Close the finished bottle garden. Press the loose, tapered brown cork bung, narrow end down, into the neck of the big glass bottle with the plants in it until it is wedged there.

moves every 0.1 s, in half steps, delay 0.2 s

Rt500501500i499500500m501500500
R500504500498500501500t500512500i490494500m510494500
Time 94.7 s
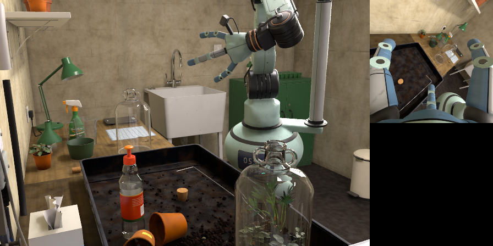C514 R515520507419532549550493587142t500418647i571541647m429541647e571462556

R500512500497498505500
R500528500492496509500t500510499i491495499m509495499
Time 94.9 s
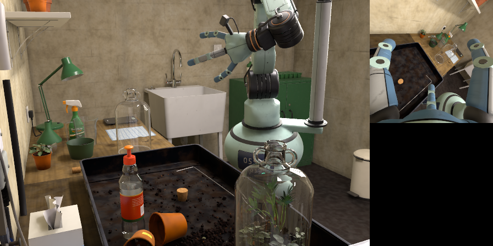C514 R515520507419532549550494587142t500419647i570540647m430540647e571462556

R501546502486496514500t500507499i491495499m509495499
R500564503481494518500t500506500i490495500m510495500
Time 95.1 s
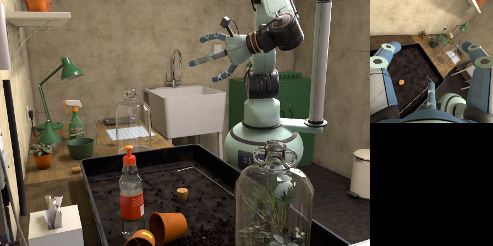C514 R515521507417530548549497587125t500429647i561535647m439535647e571462555

R500576503478490520500t500505500i490494500m510494500
R500584503472490519500t500506500i489494500m511494500
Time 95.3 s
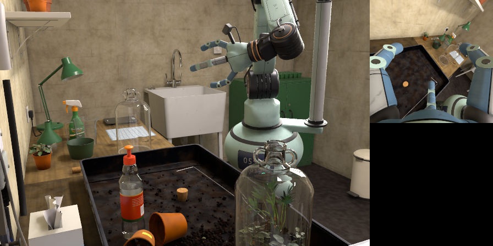C514 R515527507415528544547505588115t500433646i556533646m444533646e571463554

R500586503467490516500t500507500i490494500m510494500
R500586503466490512500t500508500i490494500m510494500
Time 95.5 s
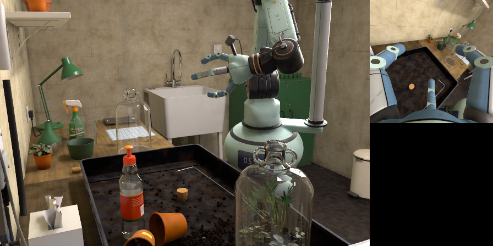C514 R514534507412526540544513589106t500436647i552530647m448530647e571464552

R500586503465492510500t500508500i496497500m504497500
R500584503465494507500t500509500i496498500m504498500
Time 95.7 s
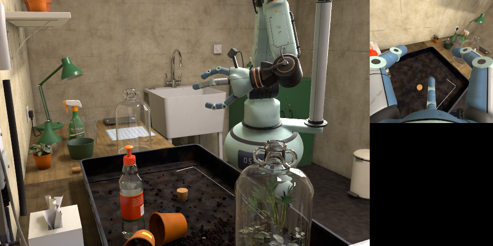C514 R514545508408524532539530587091t500441646i544526647m456526647e571466548

R500580500464494503500t500509500i498499500m502499500
R500580503462496500500t500501500i494497499m506497499
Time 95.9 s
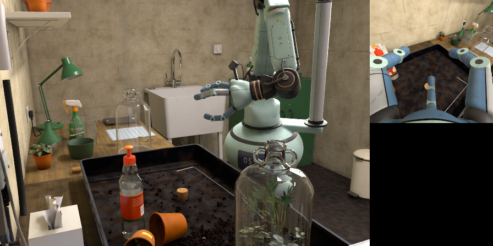C514 R514555508407524527535542584082t500446646i541523647m459523647e571468544

R500578503462498500500t500511499i482489496m518489496
R498576501462500497500t500506499i494496499m506496499
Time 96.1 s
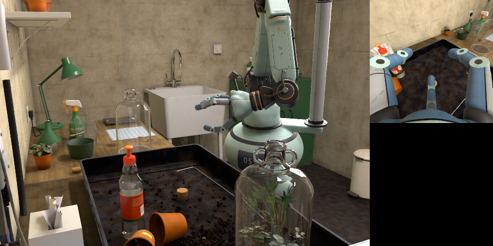C514 R514563508406526521532554578077t500452647i539523647m461523647e571471539

R498574501462502494500t500502500i505503501m495503501
R498570501464506493500
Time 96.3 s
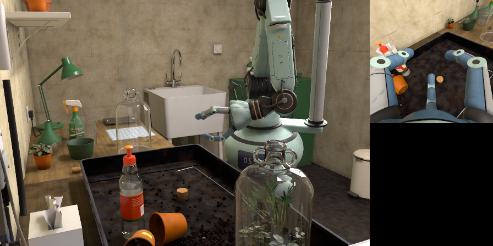C514 R514572508406529517532564569060t500456646i530517645m470517645e571474535

R498568501464506493500
R498566501464508493500
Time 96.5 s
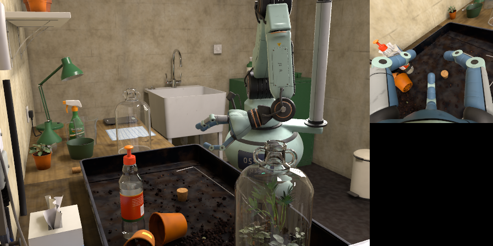C514 R514580508407533514534573559065t500456646i534520646m466520646e570477531

R500566503465510492500
R498562501467510490500
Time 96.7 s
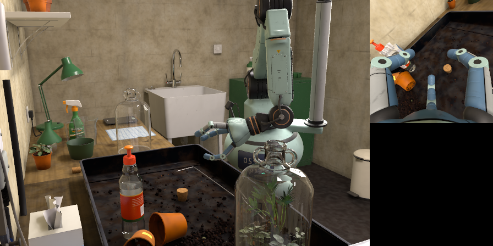C514 R514588508408536512538579548073t500455646i538522647m462522647e570480527

R498560501466512489500
R498560501466514489500
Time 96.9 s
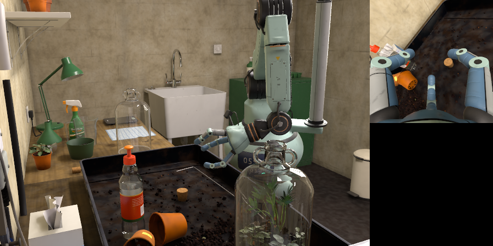C514 R514595509409541511542584536073t500455646i539522647m461522647e569484524

R500558500467514490500
R500556500470514491500
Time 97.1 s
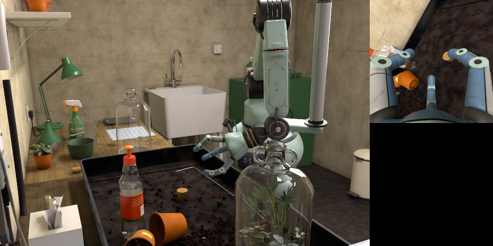C514 R514600509411544510545585526074t500455646i539522647m461522647e568487521

R498546501475512491500
R498532501482510494500
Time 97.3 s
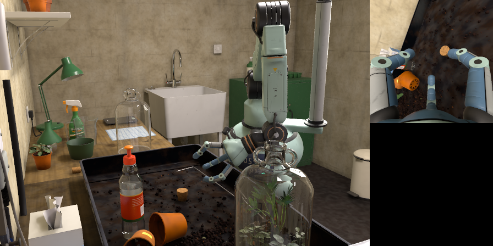C514 R514608509413549509550586509074t500455646i539522647m461522647e566490518

R500520500488506494500
R500512500
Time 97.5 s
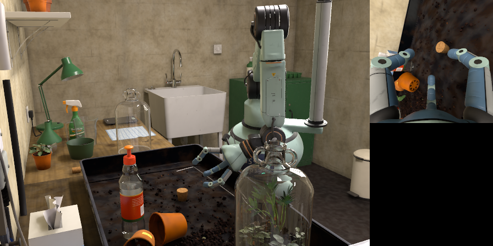C514 R513613509415552509552585500074t500455646i539522647m461522647e565493516

hold
R500500500500500500500
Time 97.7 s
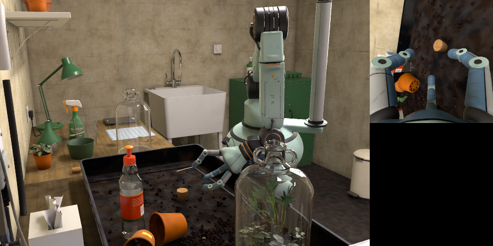C514 R514615509416554508553584495074t500455646i539522647m461522647e564494515

hold
R500500500
R496504501
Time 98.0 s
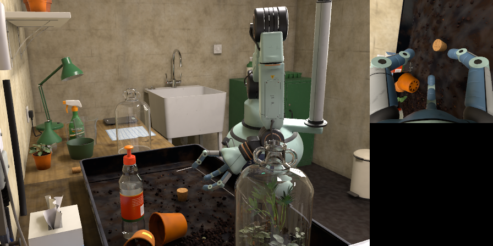C514 R513615509416554508554584495074t500455646i539522647m461522647e564495515

R489510506
R474520513
R459530519
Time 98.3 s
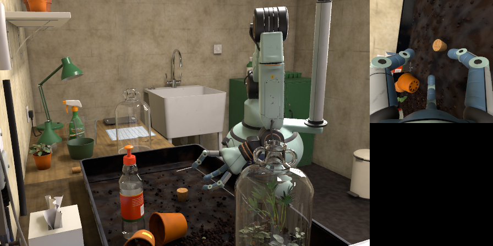C514 R513616509416554508554584495074t500455646i539522647m461522647e564495515

R454534519
R457530516
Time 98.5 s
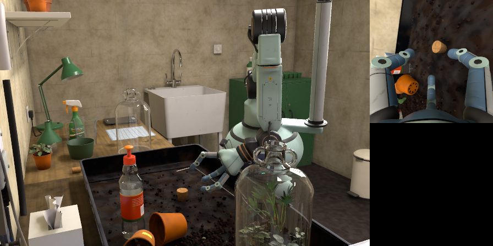C514 R511618510416554508554584495074t500455646i539522647m461522647e562497514

R461526513
R462524507
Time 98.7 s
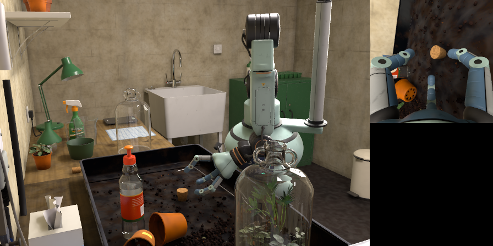C514 R506621513416554509554584495074t500455646i539522647m461522647e557500513

R467522503
R474516503
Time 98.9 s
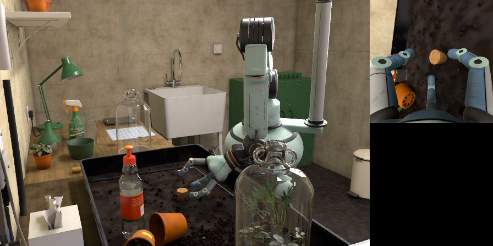C514 R501624514416554509554584495074t500455646i539522647m461522647e553503512

R485510504
R494504502
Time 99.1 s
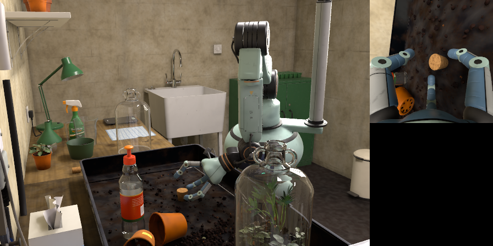C514 R497627514416554509554584495074t500455646i539522647m461522647e550505512

hold
hold
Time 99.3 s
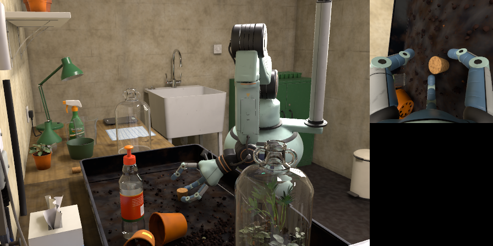C514 R496628515416554509554584495074t500455646i539522647m461522647e548507512

Rt500507500i494496500m506496500
Rt500512500i490494500m510494500
Rt500512500i490494500m510494500
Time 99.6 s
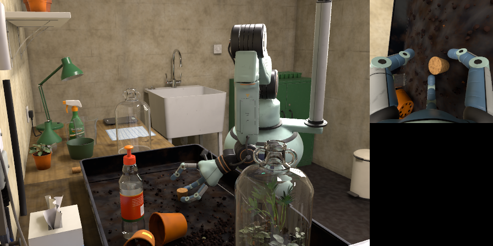C514 R495628515416554508554584495074t500455646i539522647m461522647e548507512

Rt500512500i490494500m511494500
Rt500512500i490494500m510494500
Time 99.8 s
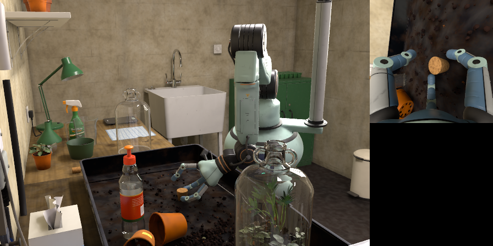C514 R495628515416554508554584495063t500461647i534520647m466520647e548507512

Rt500512500i490494500m510494500
Rt500505500i495497500m505497500
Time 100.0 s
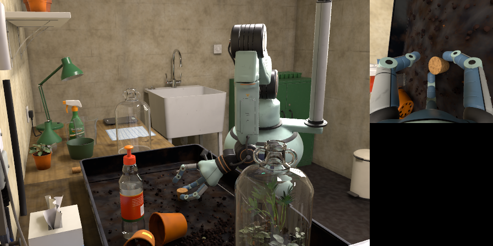C514 R495628515416554508554584495049t500468647i528516647m472516647e548507512

Rt500502498i493497496m508497496
Rt500507495i483492491m517492491
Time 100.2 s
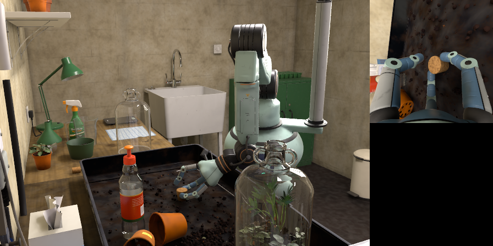C514 R495628515416554508554584495039t500474647i525514647m475514647e548507512

Rt500515491i474487485m526487485
Rt500514493m526488486
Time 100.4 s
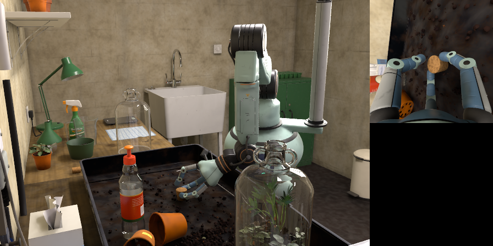C514 R496628515416554508554584495034t500478646i524512647m476512647e548507512

Rt500508496m525492487
Rt500502499
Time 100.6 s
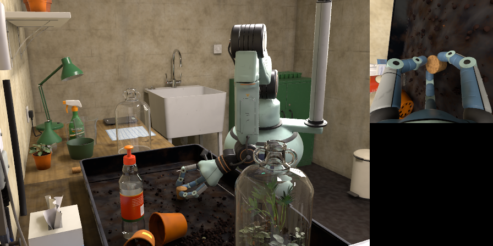C514 R496628515416554508554584495026t500485642i523507645m477507645e548507512

hold
hold
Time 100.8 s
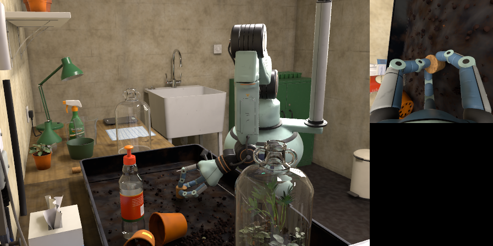C514 R496628515416554508554584495022t500490639i523505644m477505645e548507512

hold
R500490500500498500500i475495488
R500478500500496500500
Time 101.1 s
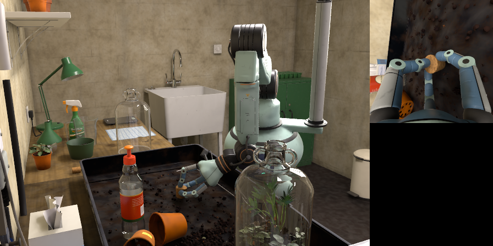C514 R496628515416554508554584495022t500489640i523505644m477505644e548507512

R502458499500492500500
R503438498500488500500
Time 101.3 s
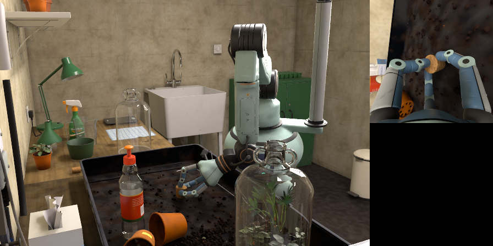C514 R496627515416554508554584496022t500489640i523505644m477505644e548506512

R505418496502484499500m525495488
R506404495503482498500
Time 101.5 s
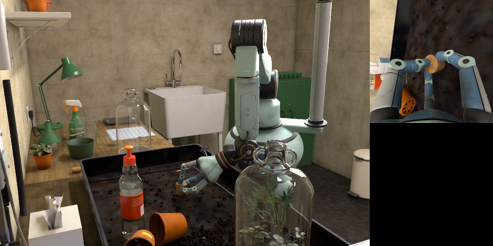C514 R496623515416554505554584497022t500489640i523505644m477505644e549502515

R510400490502482499500
R513400484502480499500
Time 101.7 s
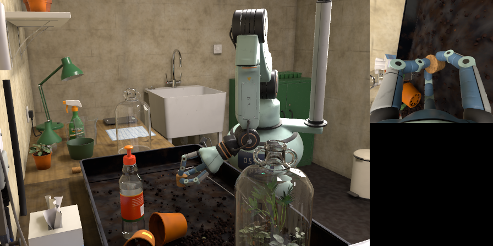C514 R496614514416554501554584501022t500489640i523505644m477505644e550493520

R518402478502480499500
R520402471502480499500
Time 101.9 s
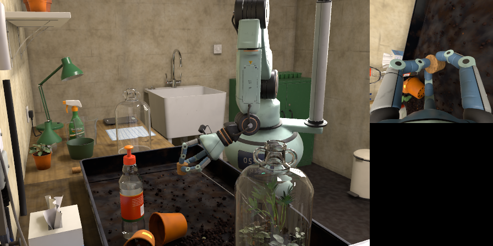C514 R497603513417555495555583505022t500489640i523505644m477505644e554482529

R526404465503480498500i474495488
R530408461503480498500
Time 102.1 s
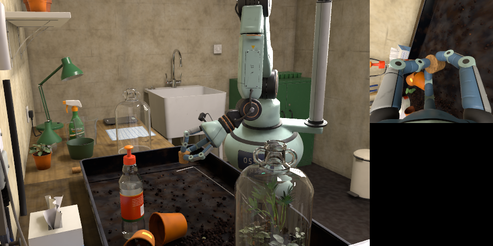C514 R499593510418556489555583510022t500489640i523505644m477505644e558473539

R535414454502480499500
R538420447502480499500
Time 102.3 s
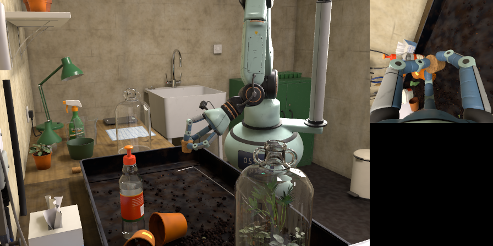C514 R502582506419557483555582515022t500489640i523505644m477505644e562466549

R539428443502480499500
R544430437502480499500m526496487
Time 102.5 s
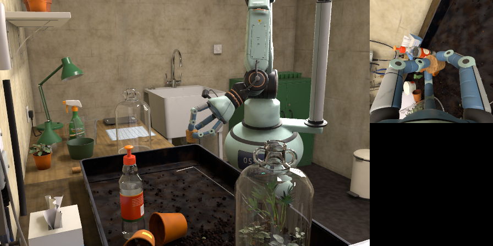C514 R505575502421557479554582519022t500489640i523505644m477505644e567462559

R548440434502480499500
R551448429502478496500
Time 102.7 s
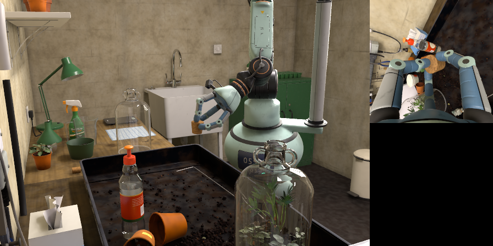C514 R510565495423558472553581524022t500489640i523505644m477505644e569459565

R556454425502478496500
R556460425502480499500
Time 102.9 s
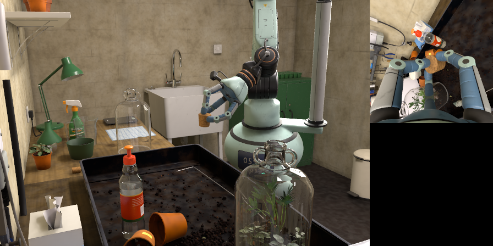C514 R515558487426558467551581529022t500489640i523505644m477505644e571458569

R556466423502480499500
R556472420500480497500
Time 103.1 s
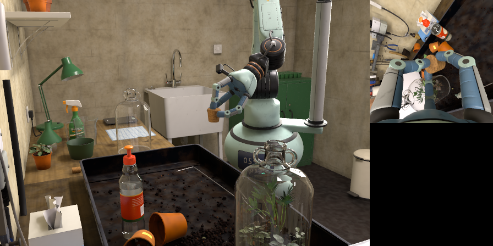C514 R522553479430560462550580534022t500489640i523505644m477505644e571458569

R558478419500478497500i474496487
R558482419502478499500
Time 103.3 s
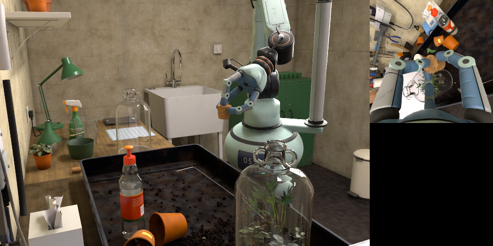C514 R528549471433560457547580538022t500489640i523505644m477505644e572458568

R560486417502478499500
R560490417500478497500
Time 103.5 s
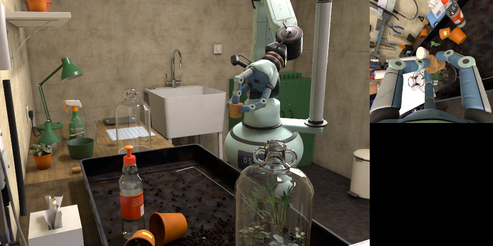C514 R534546461437561452545579542022t500489640i523505644m477505644e572459564

R559494420500480497500
R558498421500480497500
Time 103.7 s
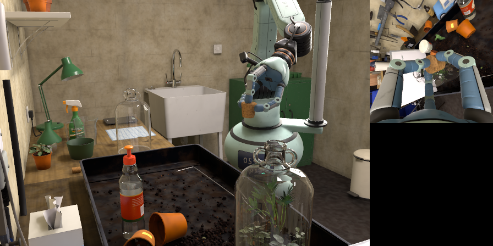C514 R541545452441562448542578546022t500489640i523505644m477505644e573461560

R551502429500482497500
R541502442500484497500
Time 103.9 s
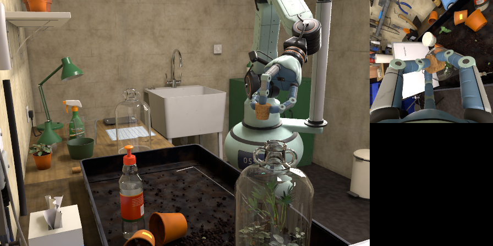C514 R548544443446563444539578549022t500489640i523505644m477505644e574463555

R527500461500488500500
R515500478
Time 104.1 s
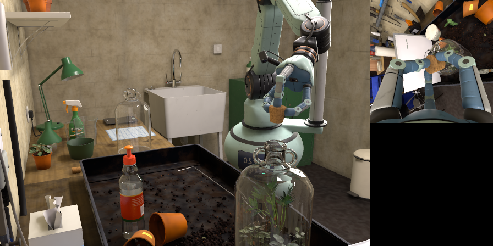C514 R554544435450564441537577552022t500489640i523505644m477505644e575465550

R507500489
R503500498499498498500
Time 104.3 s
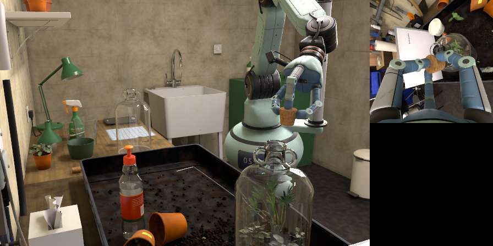C514 R557544431452564440535577554022t500489640i523505644m477505644e576466547

hold
R498500501
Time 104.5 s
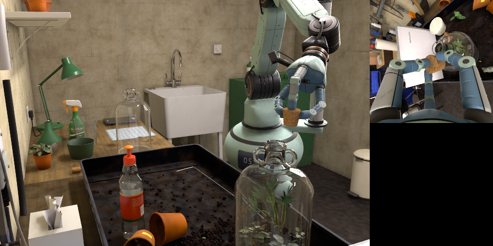C514 R558544429453564439534577554022t500489640i523505644m477505644e576467546

hold
hold
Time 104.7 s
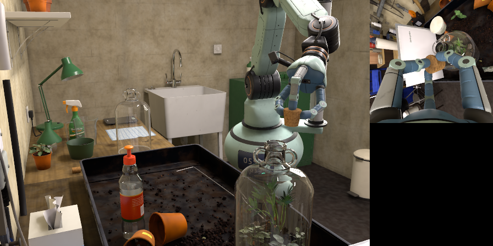C514 R558544429454564438534577554022t500489640i523505644m477505644e576467546

R491502495m526497487
R482502486
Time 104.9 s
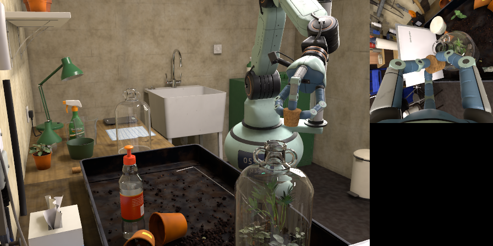C514 R558544429454564438534577554022t500489640i523505644m477505644e576467546

R469504474498500501500
R460506465i473497487
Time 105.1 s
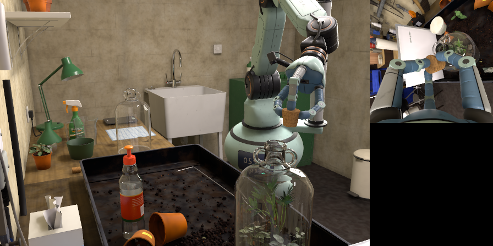C514 R557545428454564438534577554022t500489640i523505644m477505644e576467546

R460510468
R469516476497500500500
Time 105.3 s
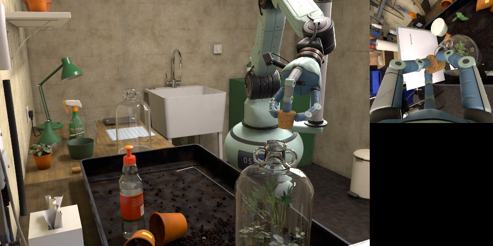C514 R553545425454563438534577554022t500489640i523505644m477505644e575468544

R483524488
R495532494
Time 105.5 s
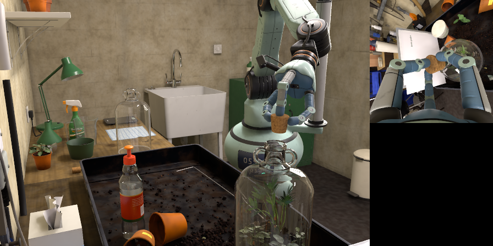C514 R549547422454563438534577554022t500489639i523505644m477505644e574470541

R500530497
R500528500
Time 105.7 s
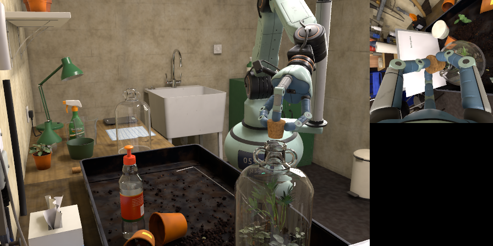C514 R547549421454563438534578553022t500489639i523505644m477505644e573471539

R498524501m527497487
R500520500
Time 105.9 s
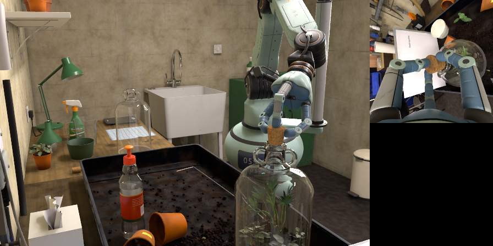C514 R547553420454563437534578553022t500489639i523505644m477505644e573472537

R500512500
hold
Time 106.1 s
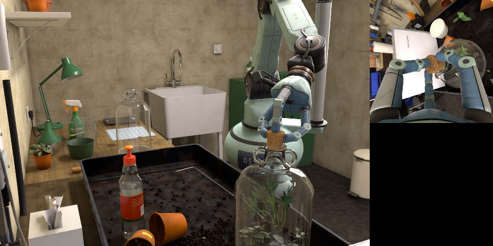C514 R547555420454563437534578553022t500489639i523505644m477505644e573473536

hold
hold
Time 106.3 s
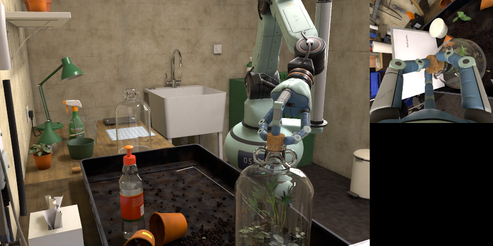C514 R547556420454563437534578553022t500489639i523505644m477505644e573473536

Rt500506502i507504500m493504499
Ri513507504m487507504
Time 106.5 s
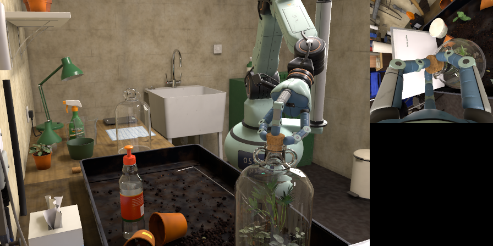C514 R547556420454563437534578553022t500489639i523505644m477505644e573473536

Ri513507504m487507504
Ri513507503m487508503
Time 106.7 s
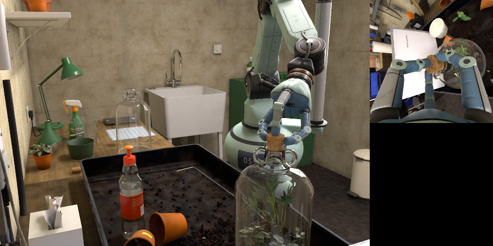C514 R547556420454563437534578553024t500492641i525508645m475507644e573473536

Ri512511502m488511502
Ri511512501m489512501
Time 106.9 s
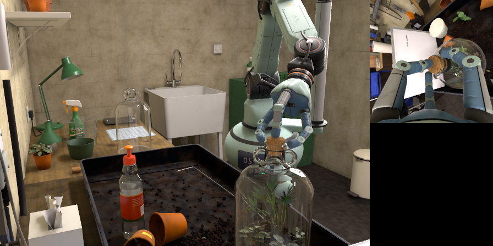C514 R547556420454563437534578553036t500495641i534512648m466512648e573473536

Ri511512500m489512500
Ri512511499m488511499
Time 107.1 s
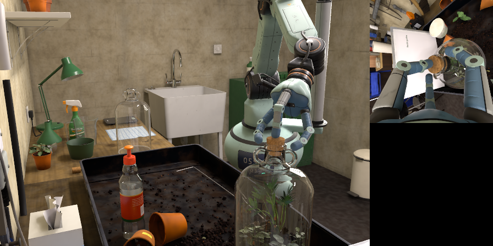C514 R547556420454563437534578553047t500495641i541518649m459518649e573473536

Ri513510498m487510498
Ri512509498m488508498
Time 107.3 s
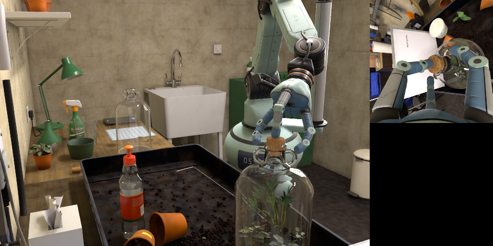C514 R547556420454563437534578553058t500495642i547525649m453525649e573473536

hold
Rm495503499
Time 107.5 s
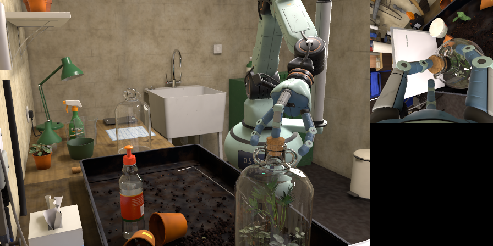C514 R547556420454563437534578553072t500495642i555531648m445531648e573473536

R501500502
R502504506
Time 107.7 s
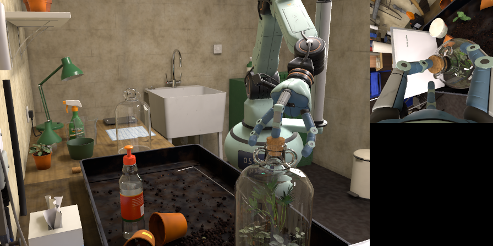C514 R547556420454563437534578553079t500495642i560535647m440534647e573473536

R505510509
R506516511t500501501
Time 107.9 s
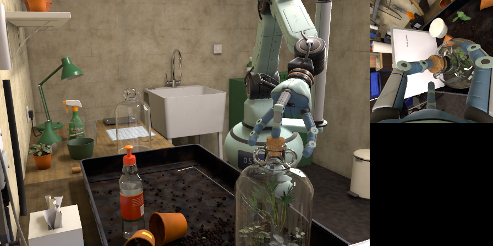C514 R547556421454563437534578553081t500495642i561535647m439535647e573473536

R509520511t500503500
R509524511
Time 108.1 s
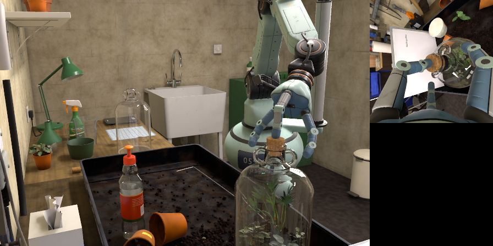C514 R548557422454562437534578553083t500493643i561535647m439535647e573473536

R507530509
R507534509
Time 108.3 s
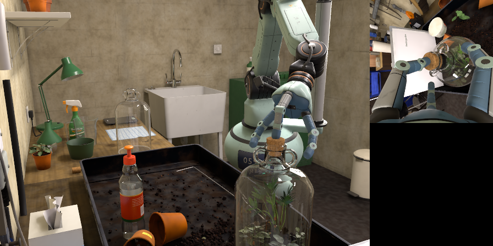C514 R549558423453562437533578552086t500488646i561535647m439535647e574472536

R507538509
R507540509
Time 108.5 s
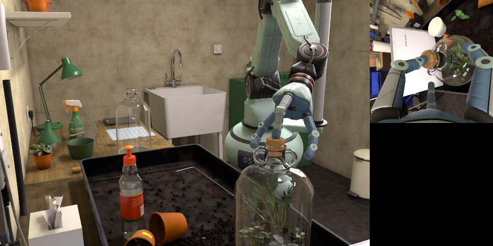C514 R550559424453561436533579552090t500482648i561535647m439535647e574472537

R506542508
hold
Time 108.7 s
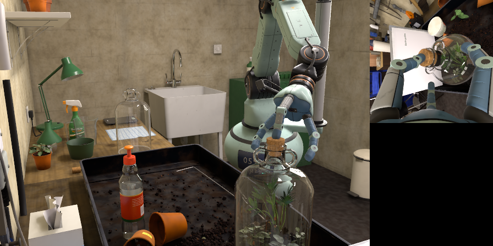C514 R550560425453561436533579551094t500476650i561535647m439535647e574472537

hold
hold
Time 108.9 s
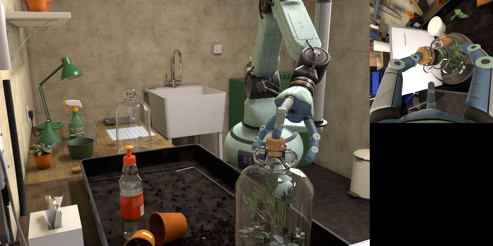C514 R551561426453560436533580550097t500471651i561535647m439535647e575472537

R498524494
R493516488
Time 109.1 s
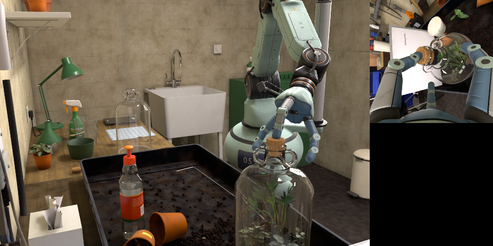C514 R551561426452560435532580550098t500470651i561535647m439535647e575472537

R488502481
R484490477
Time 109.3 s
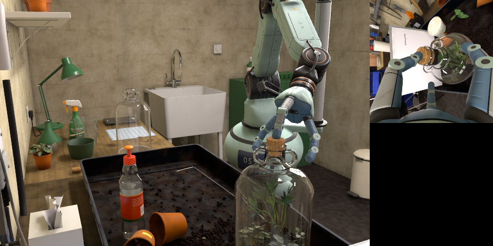C514 R551561426453560436533580550096t500473651i561535647m439535647e575472537

R485488478
R489490486
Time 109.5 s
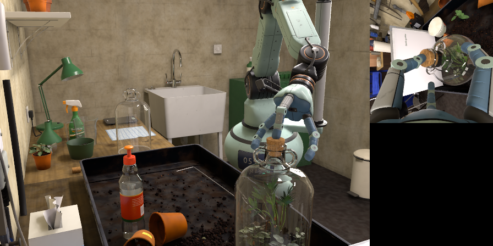C514 R550559424453561436533579551090t500483648i561535647m439535647e574472537

R495494494
hold
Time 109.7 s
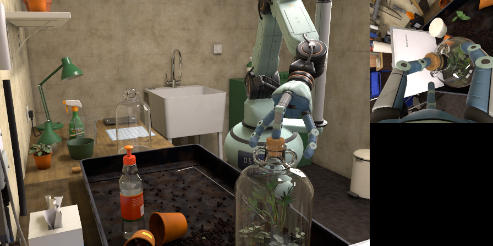C514 R548557422453562437533578552083t500492644i561535647m439535647e574473536

Rt500503500
Rt500504500
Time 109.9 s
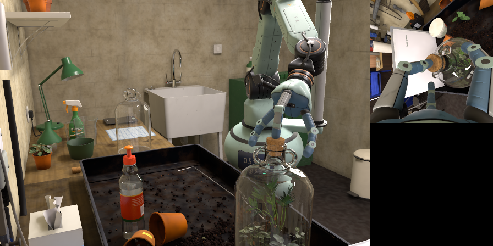C514 R548557421454563437534578553081t500495643i561535647m439535647e573473536

hold
R498498497
R495494494t500503499
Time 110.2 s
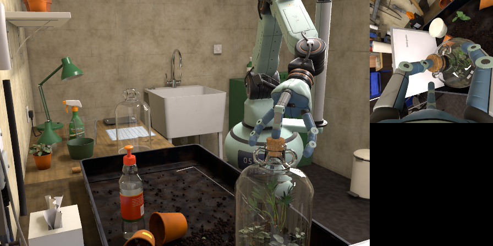C514 R548557421454563437534578553080t500496644i561535647m439535647e573473536

R494492492
R495490494
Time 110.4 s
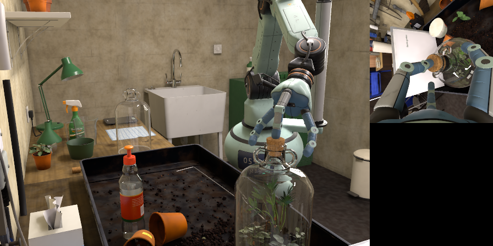C514 R548556421454563437534578553080t500497644i561535647m439535647e573473536

R498492497
hold
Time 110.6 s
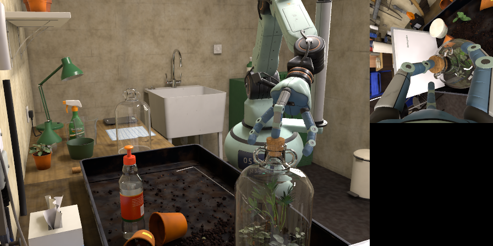C514 R547556421454563437534578553079t500499643i561535647m439535647e573473536

hold
hold
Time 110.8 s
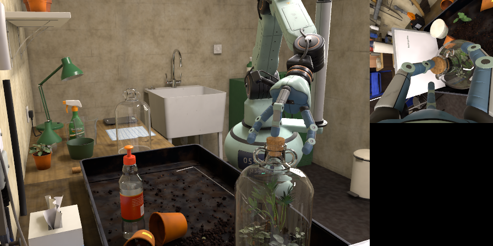C514 R547554420454563437534578553078t500500643i561535647m439535647e573473536

Rt500497499i494496501m506497501
hold
Ri494496501m506497501
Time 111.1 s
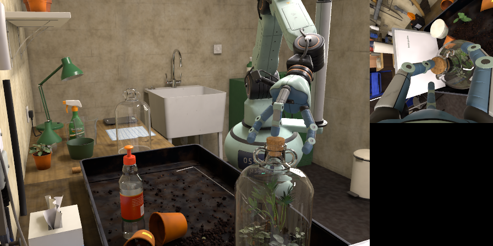C514 R547554420454563437534578553078t500500643i561535647m439535647e573473536

Rt500497499i494496501m506497501
Rt500496500i494496501m506496501
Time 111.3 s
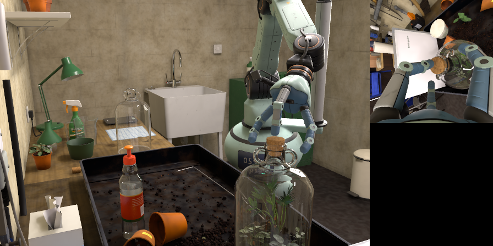C514 R547554420454563437534578553073t500497642i556532648m443533647e573473536

Rt500496501i494496501m506496501
Rt500494502i494497501m506496501
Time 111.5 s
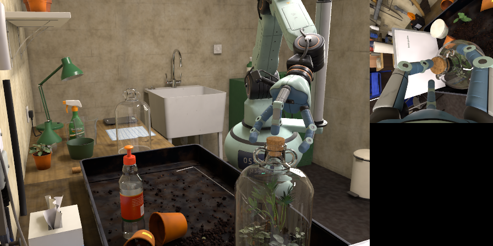C514 R547554420454563437534578553069t500496642i553530648m446531648e573473536

Rt500494501i494497500m506497500
Rt500494501i494497500m506497500
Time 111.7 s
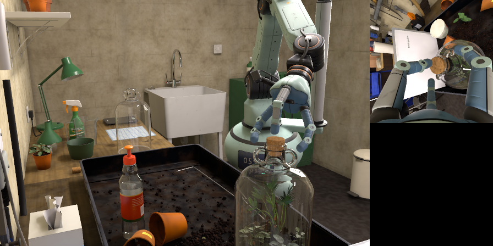C514 R547554420454563437534578553065t500493642i550528649m450529649e573473536

Rt500494502i494497500m506497500
Rt500493502i494497500m505497500
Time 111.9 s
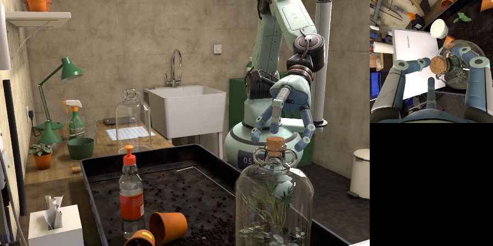C514 R547554420454563437534578553063t500489643i546526649m453527649e573473536

Rt500493502i495497500m505497500
Rt500494501i496497499
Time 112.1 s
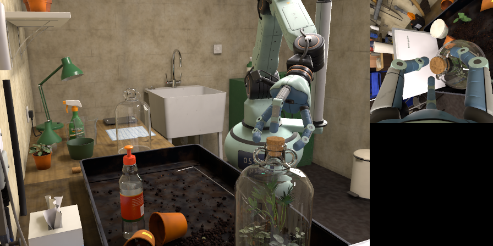C514 R547554420454563437534578553060t500485644i543525649m456525649e573473536

Rt500494501i495497500m506497500
Rt500494501m504498501
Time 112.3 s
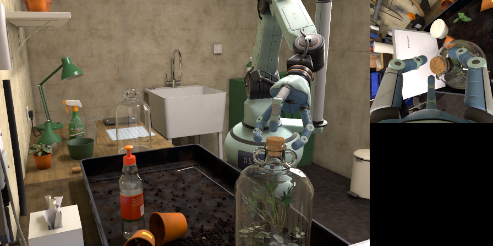C514 R547554420454563437534578553059t500481645i540523649m459523649e573473536

Rm504498501
Ri497498500m504498500
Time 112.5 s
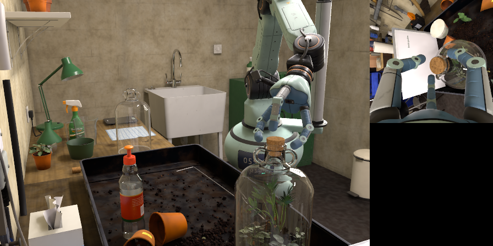C514 R547554420454563437534578553057t500477646i537521649m462522649e573473536

Ri496498500m505497500
Rt500499500m505497500
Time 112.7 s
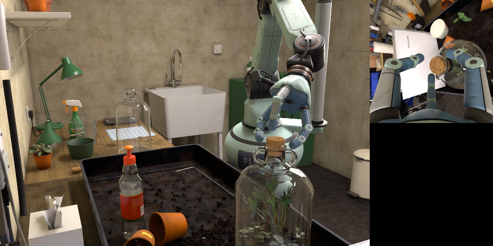C514 R547554420454563437534578553056t500474646i536520649m464521649e573473536

Ri496498500
Ri496498500m504497500
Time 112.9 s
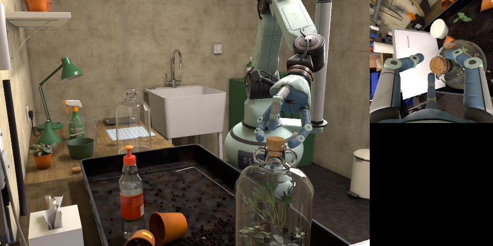C514 R547554420454563437534578553053t500474647i534519649m467519649e573473536

Rm504497500
Ri496498500m504497500
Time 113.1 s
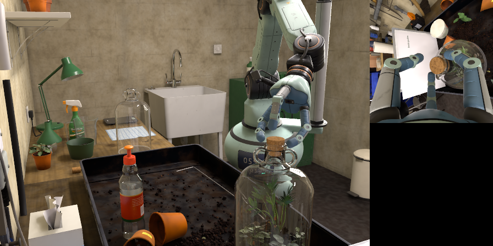C514 R547554420454563437534578553050t500473647i532518649m469518649e573473536

Ri496498500m505498499
Ri496498500m505498499
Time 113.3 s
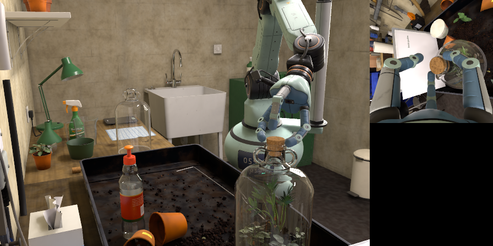C514 R547554420454563437534578553046t500473647i530517649m471516649e573473536

Ri496498500m505498499
Ri496498500m505498499
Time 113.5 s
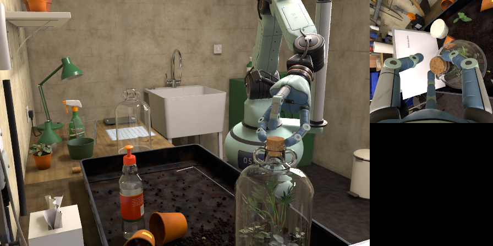C514 R547554420454563437534578553043t500473647i527516649m473515649e573473536

R500500500i496497499
Ri496497499
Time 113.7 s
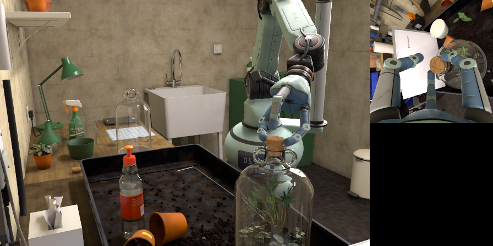C514 R547554420454563437534578553041t500473647i526515649m474514649e573473536

hold
R500498500i496499499
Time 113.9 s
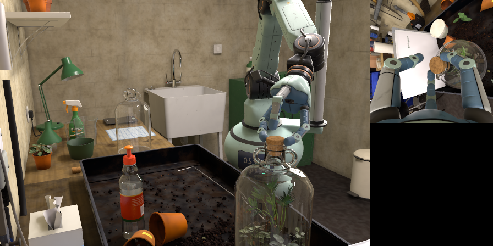C514 R547554420454563437534578553040t500473646i525514649m474514649e573473536

R500496500
Ri496500499
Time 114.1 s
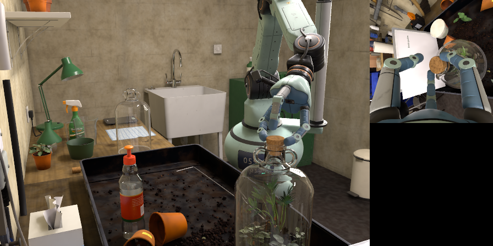C514 R547554420454563437534578553040t500473646i525513649m474514649e573473536

hold
hold
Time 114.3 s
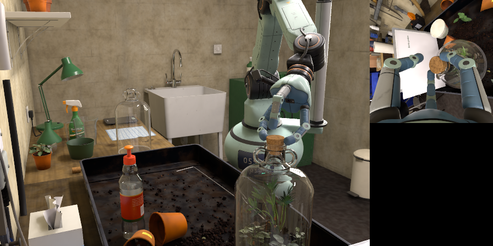C514 R547554420454563437534578553040t500473646i525513649m474514649e573473536

R500496500500494500500
R498492501500488500500
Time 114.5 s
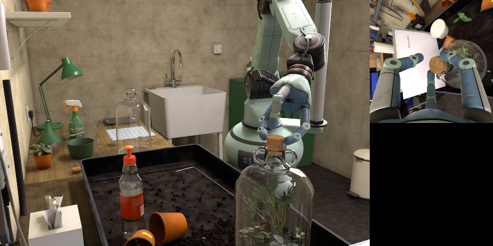C514 R547554420454563437534578553040t500473646i525513649m474514649e573473536

R498490501500484500500
R500492500500482500500
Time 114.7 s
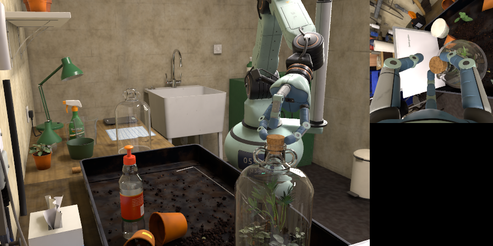C514 R547553420455563436532578554040t500473646i525513649m474514649e573472537

R500500500500486500500
R498508501500490500500
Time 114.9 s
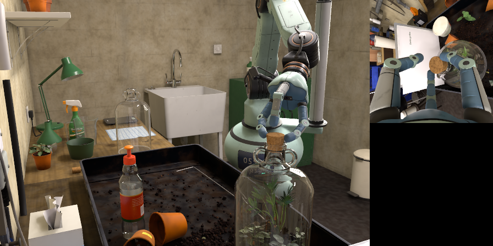C514 R547552420460563433529578556040t500473646i525513649m474514649e572471538

R500512500500494500500
R500510500
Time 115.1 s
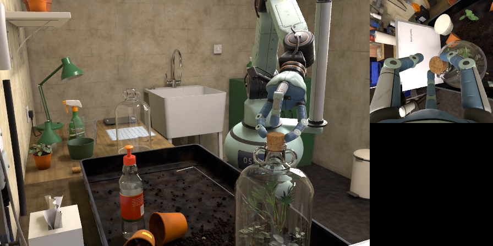C514 R547553420463563432526578557040t500473646i525513649m474514649e571471540

R500508500
hold
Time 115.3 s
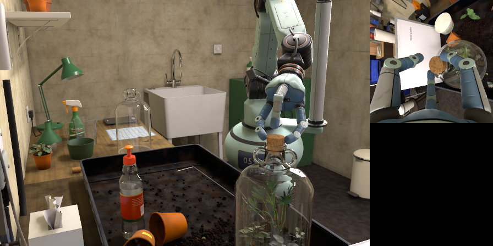C514 R547554420464563431525578558040t500473646i525513649m474514649e571471539

R500500500
hold
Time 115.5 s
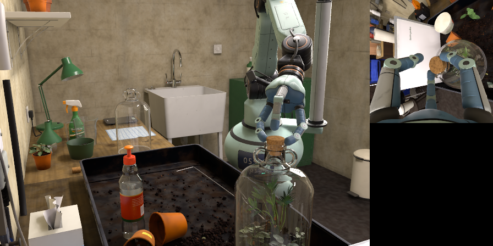C514 R547554420464563431525578558040t500473646i525513649m474514649e571471539

Rt500509500i509505500m491505500
Rt500507502i514508502m486508502
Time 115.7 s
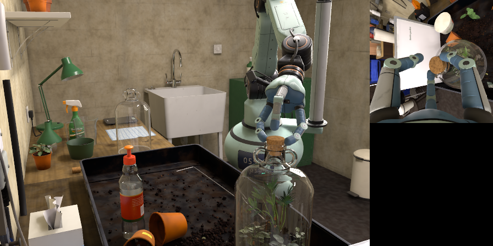C514 R547554420464563431525578558040t500473646i525513649m474514649e571471539

Rt500507502i514508502m486508502
Rt500508501i514508501m487508501
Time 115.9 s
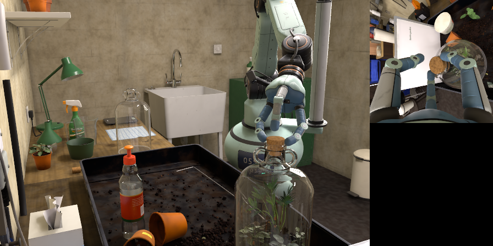C514 R547554420464563431525578558042t500478647i528515649m471516649e571471539

Rt500511499i514508500m487509500
Ri513508499m487508499
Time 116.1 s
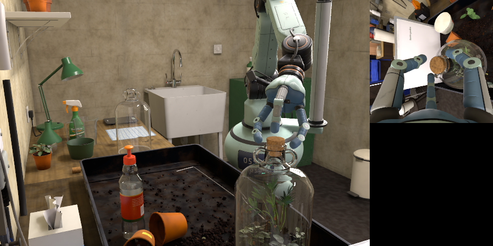C514 R547554420464563431525578558054t500481648i538521651m461521651e571471539

Ri512507498m489507498
Rt500502499i510506497m490506497
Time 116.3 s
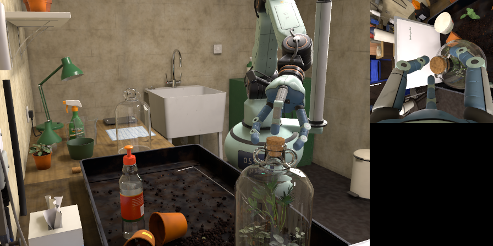C514 R547554420464563431525578558062t500489648i546526651m454526651e571471539

Ri509506497m491506497
Ri507505498m493505498
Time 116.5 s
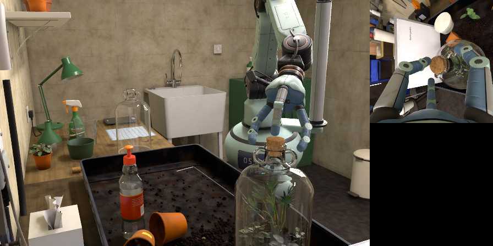C514 R547554420464563431525578558068t500491647i551529650m449529650e571471539

hold
hold
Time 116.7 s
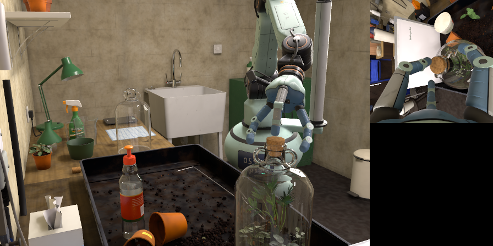C514 R547554420464563431525578558078t500492647i558533648m442533648e571471539

Rm499500499
R500502500
R501506504
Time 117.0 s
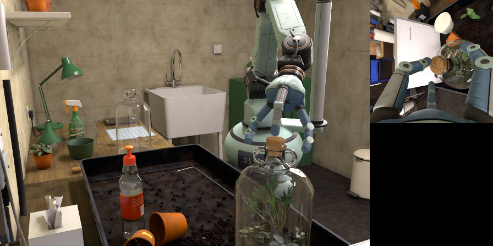C514 R547554420464563431525578558083t500492646i561535647m439535647e571471539

R502512509
R504516512
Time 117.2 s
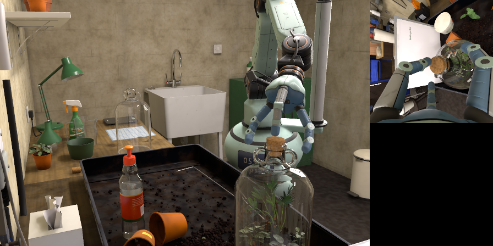C514 R547555420464563431525578558083t500492646i561535647m439535647e571471539

R506518511
R506520511
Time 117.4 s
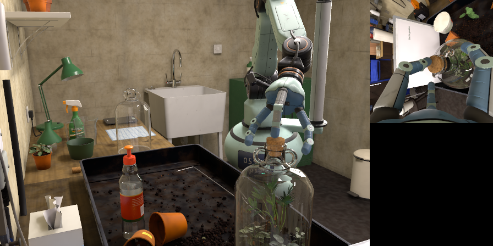C514 R547556421464563431525578558083t500492646i561535647m439535646e571471539

R507522512t500503499
R507526512t500509497
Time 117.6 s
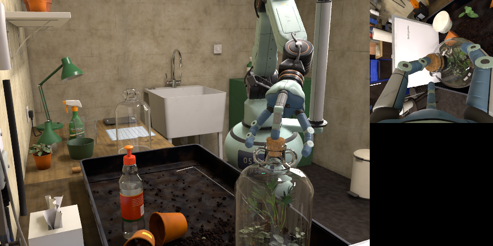C514 R548558422464562431525578557085t500489648i561535647m439535646e571471539

R506530511t500517493
R507534509t500525488
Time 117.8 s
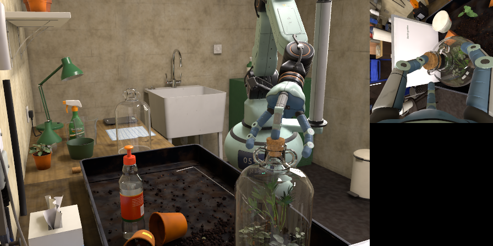C514 R548559424464562430525579557089t500483650i561535647m439535646e571470540

R507538512t500529485
R508544514t500530483
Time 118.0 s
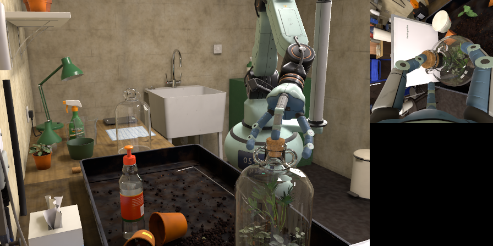C514 R549559425463561430524579556091t500480651i561535647m439535646e572470540

R508548514t500531483
R508552514t500532484
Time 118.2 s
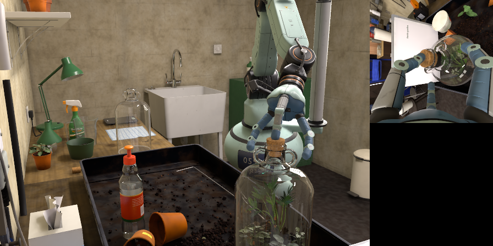C514 R549560425463560429524580555093t500476652i561535647m439535646e572470540

R509552511t500532484
R507548509t500535484
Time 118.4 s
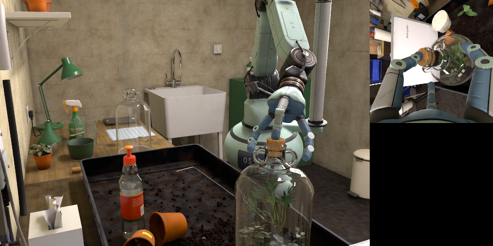C514 R550561426463560429524580555096t500472652i561535647m439535646e572470540

hold
hold
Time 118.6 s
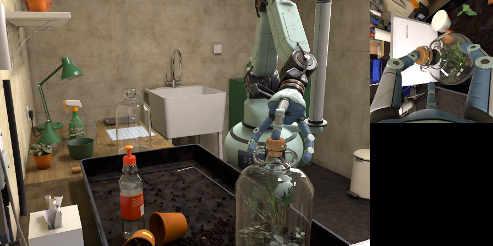C514 R550563427462559428524581554101t500464652i561535647m439535646e572470540

hold
hold
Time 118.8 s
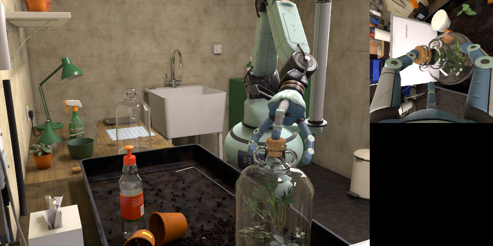C514 R550563427462559428524581554103t500463652i561535647m439535646e572470540

hold
hold
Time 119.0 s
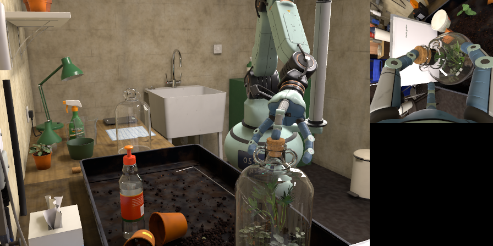C514 R550563427462559428524581554103t500463652i561535647m439535646e572470540

hold
hold
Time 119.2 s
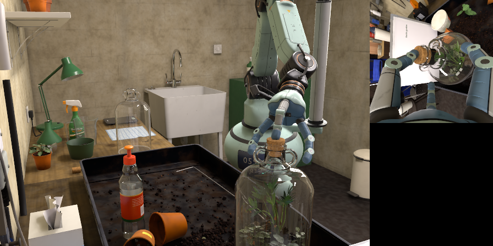C514 R550563427462559428524581554103t500463652i561535647m439535646e572470540

hold
hold
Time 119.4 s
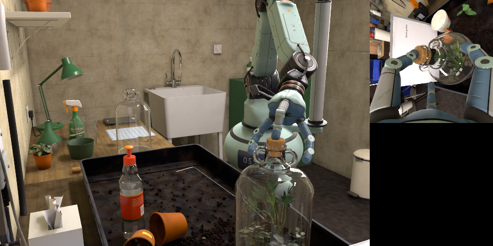C514 R550563427462559428524581554103t500463652i561535647m439535646e572470540

R503530500t500534487i490494500m511494501
R499520496t500496494i490494499m510494500
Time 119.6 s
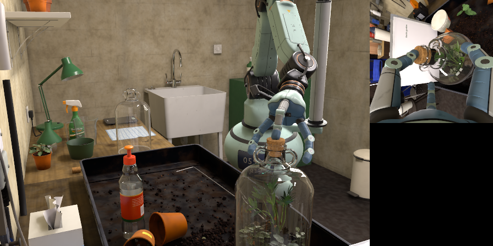C514 R550563427462559428524581554103t500463652i561535647m439535646e572470540

R497504490t500458491i502501499m498501500
R493482485t500440487i517510500m483510500
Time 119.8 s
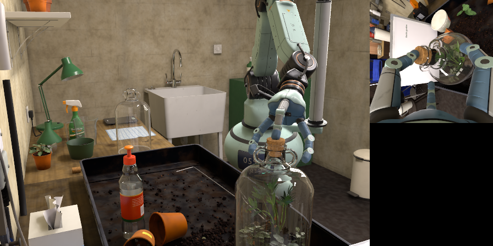C514 R550563427463559429524580554094t500464651i556532647m444532647e572470540

R488456479t500453492i518510500
R489448483t500486499m490506499
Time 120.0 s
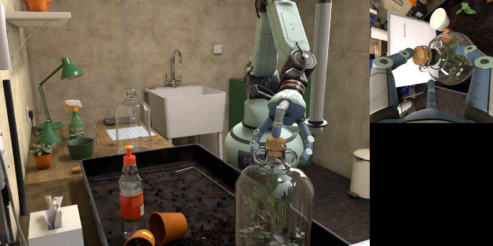C514 R550563426463561430525579556097t500453648i553531647m446531647e572471539

R500450500t500507505
R510452520
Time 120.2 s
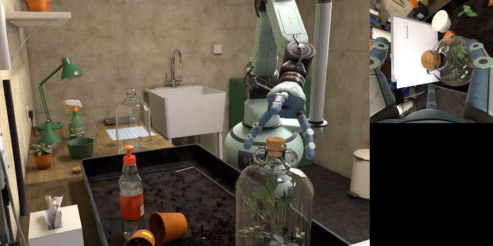C514 R548557424464562431525578557142t500408640i570540647m430540647e572470540

R523456545t500506503
R531464562
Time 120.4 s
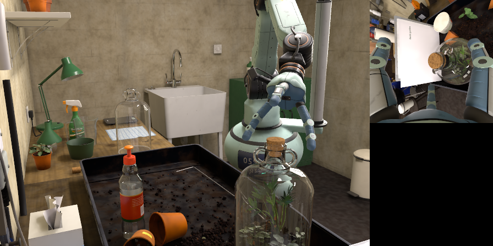C514 R549552424464563431525578557142t500414645i571541647m429541647e571469542

R531470562
R527476553
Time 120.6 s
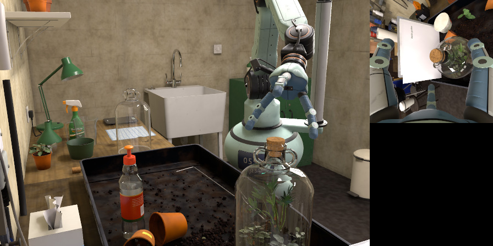C514 R551548428464562431525578557142t500417646i571541647m429541647e572466548

R518486536
R513492523
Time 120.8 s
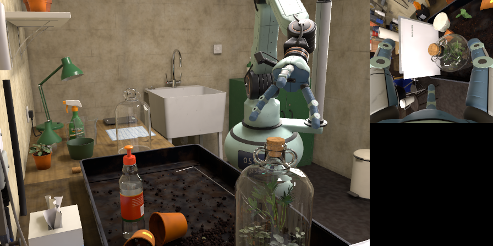C514 R554544435464562431525578557142t500418647i571541647m429541646e573463555

R506498511
hold
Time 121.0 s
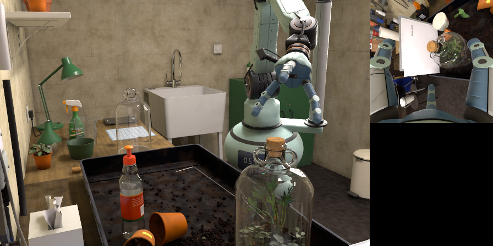C514 R557542439464562431525578557142t500418647i571541647m429541646e573461559

hold
hold
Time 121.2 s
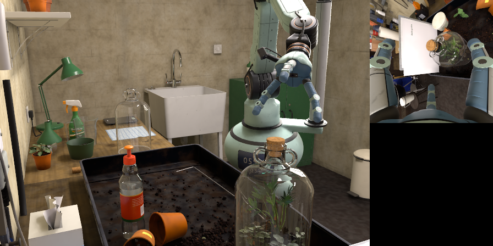C514 R557542440464562431525578557142t500418647i571541647m429541646e573460561

hold
hold
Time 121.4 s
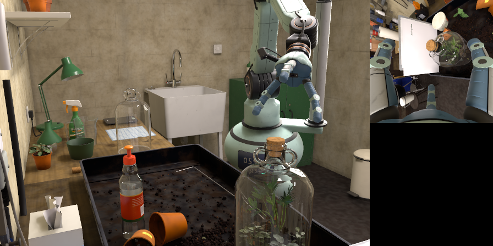C514 R557542440464563431525578558142t500418647i571541647m429541646e573460561

hold
hold
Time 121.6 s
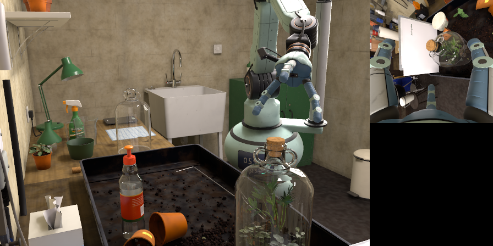C514 R557542440464563431525578558142t500418647i571541647m429541646e573460561

hold
hold
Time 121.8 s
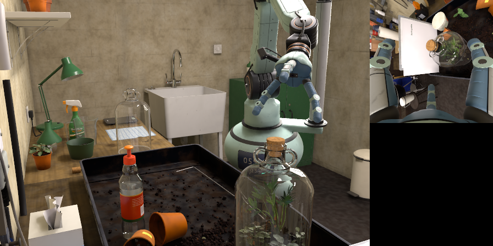C514 R557542440464563431525578558142t500418647i571541647m429541646e573460560

done
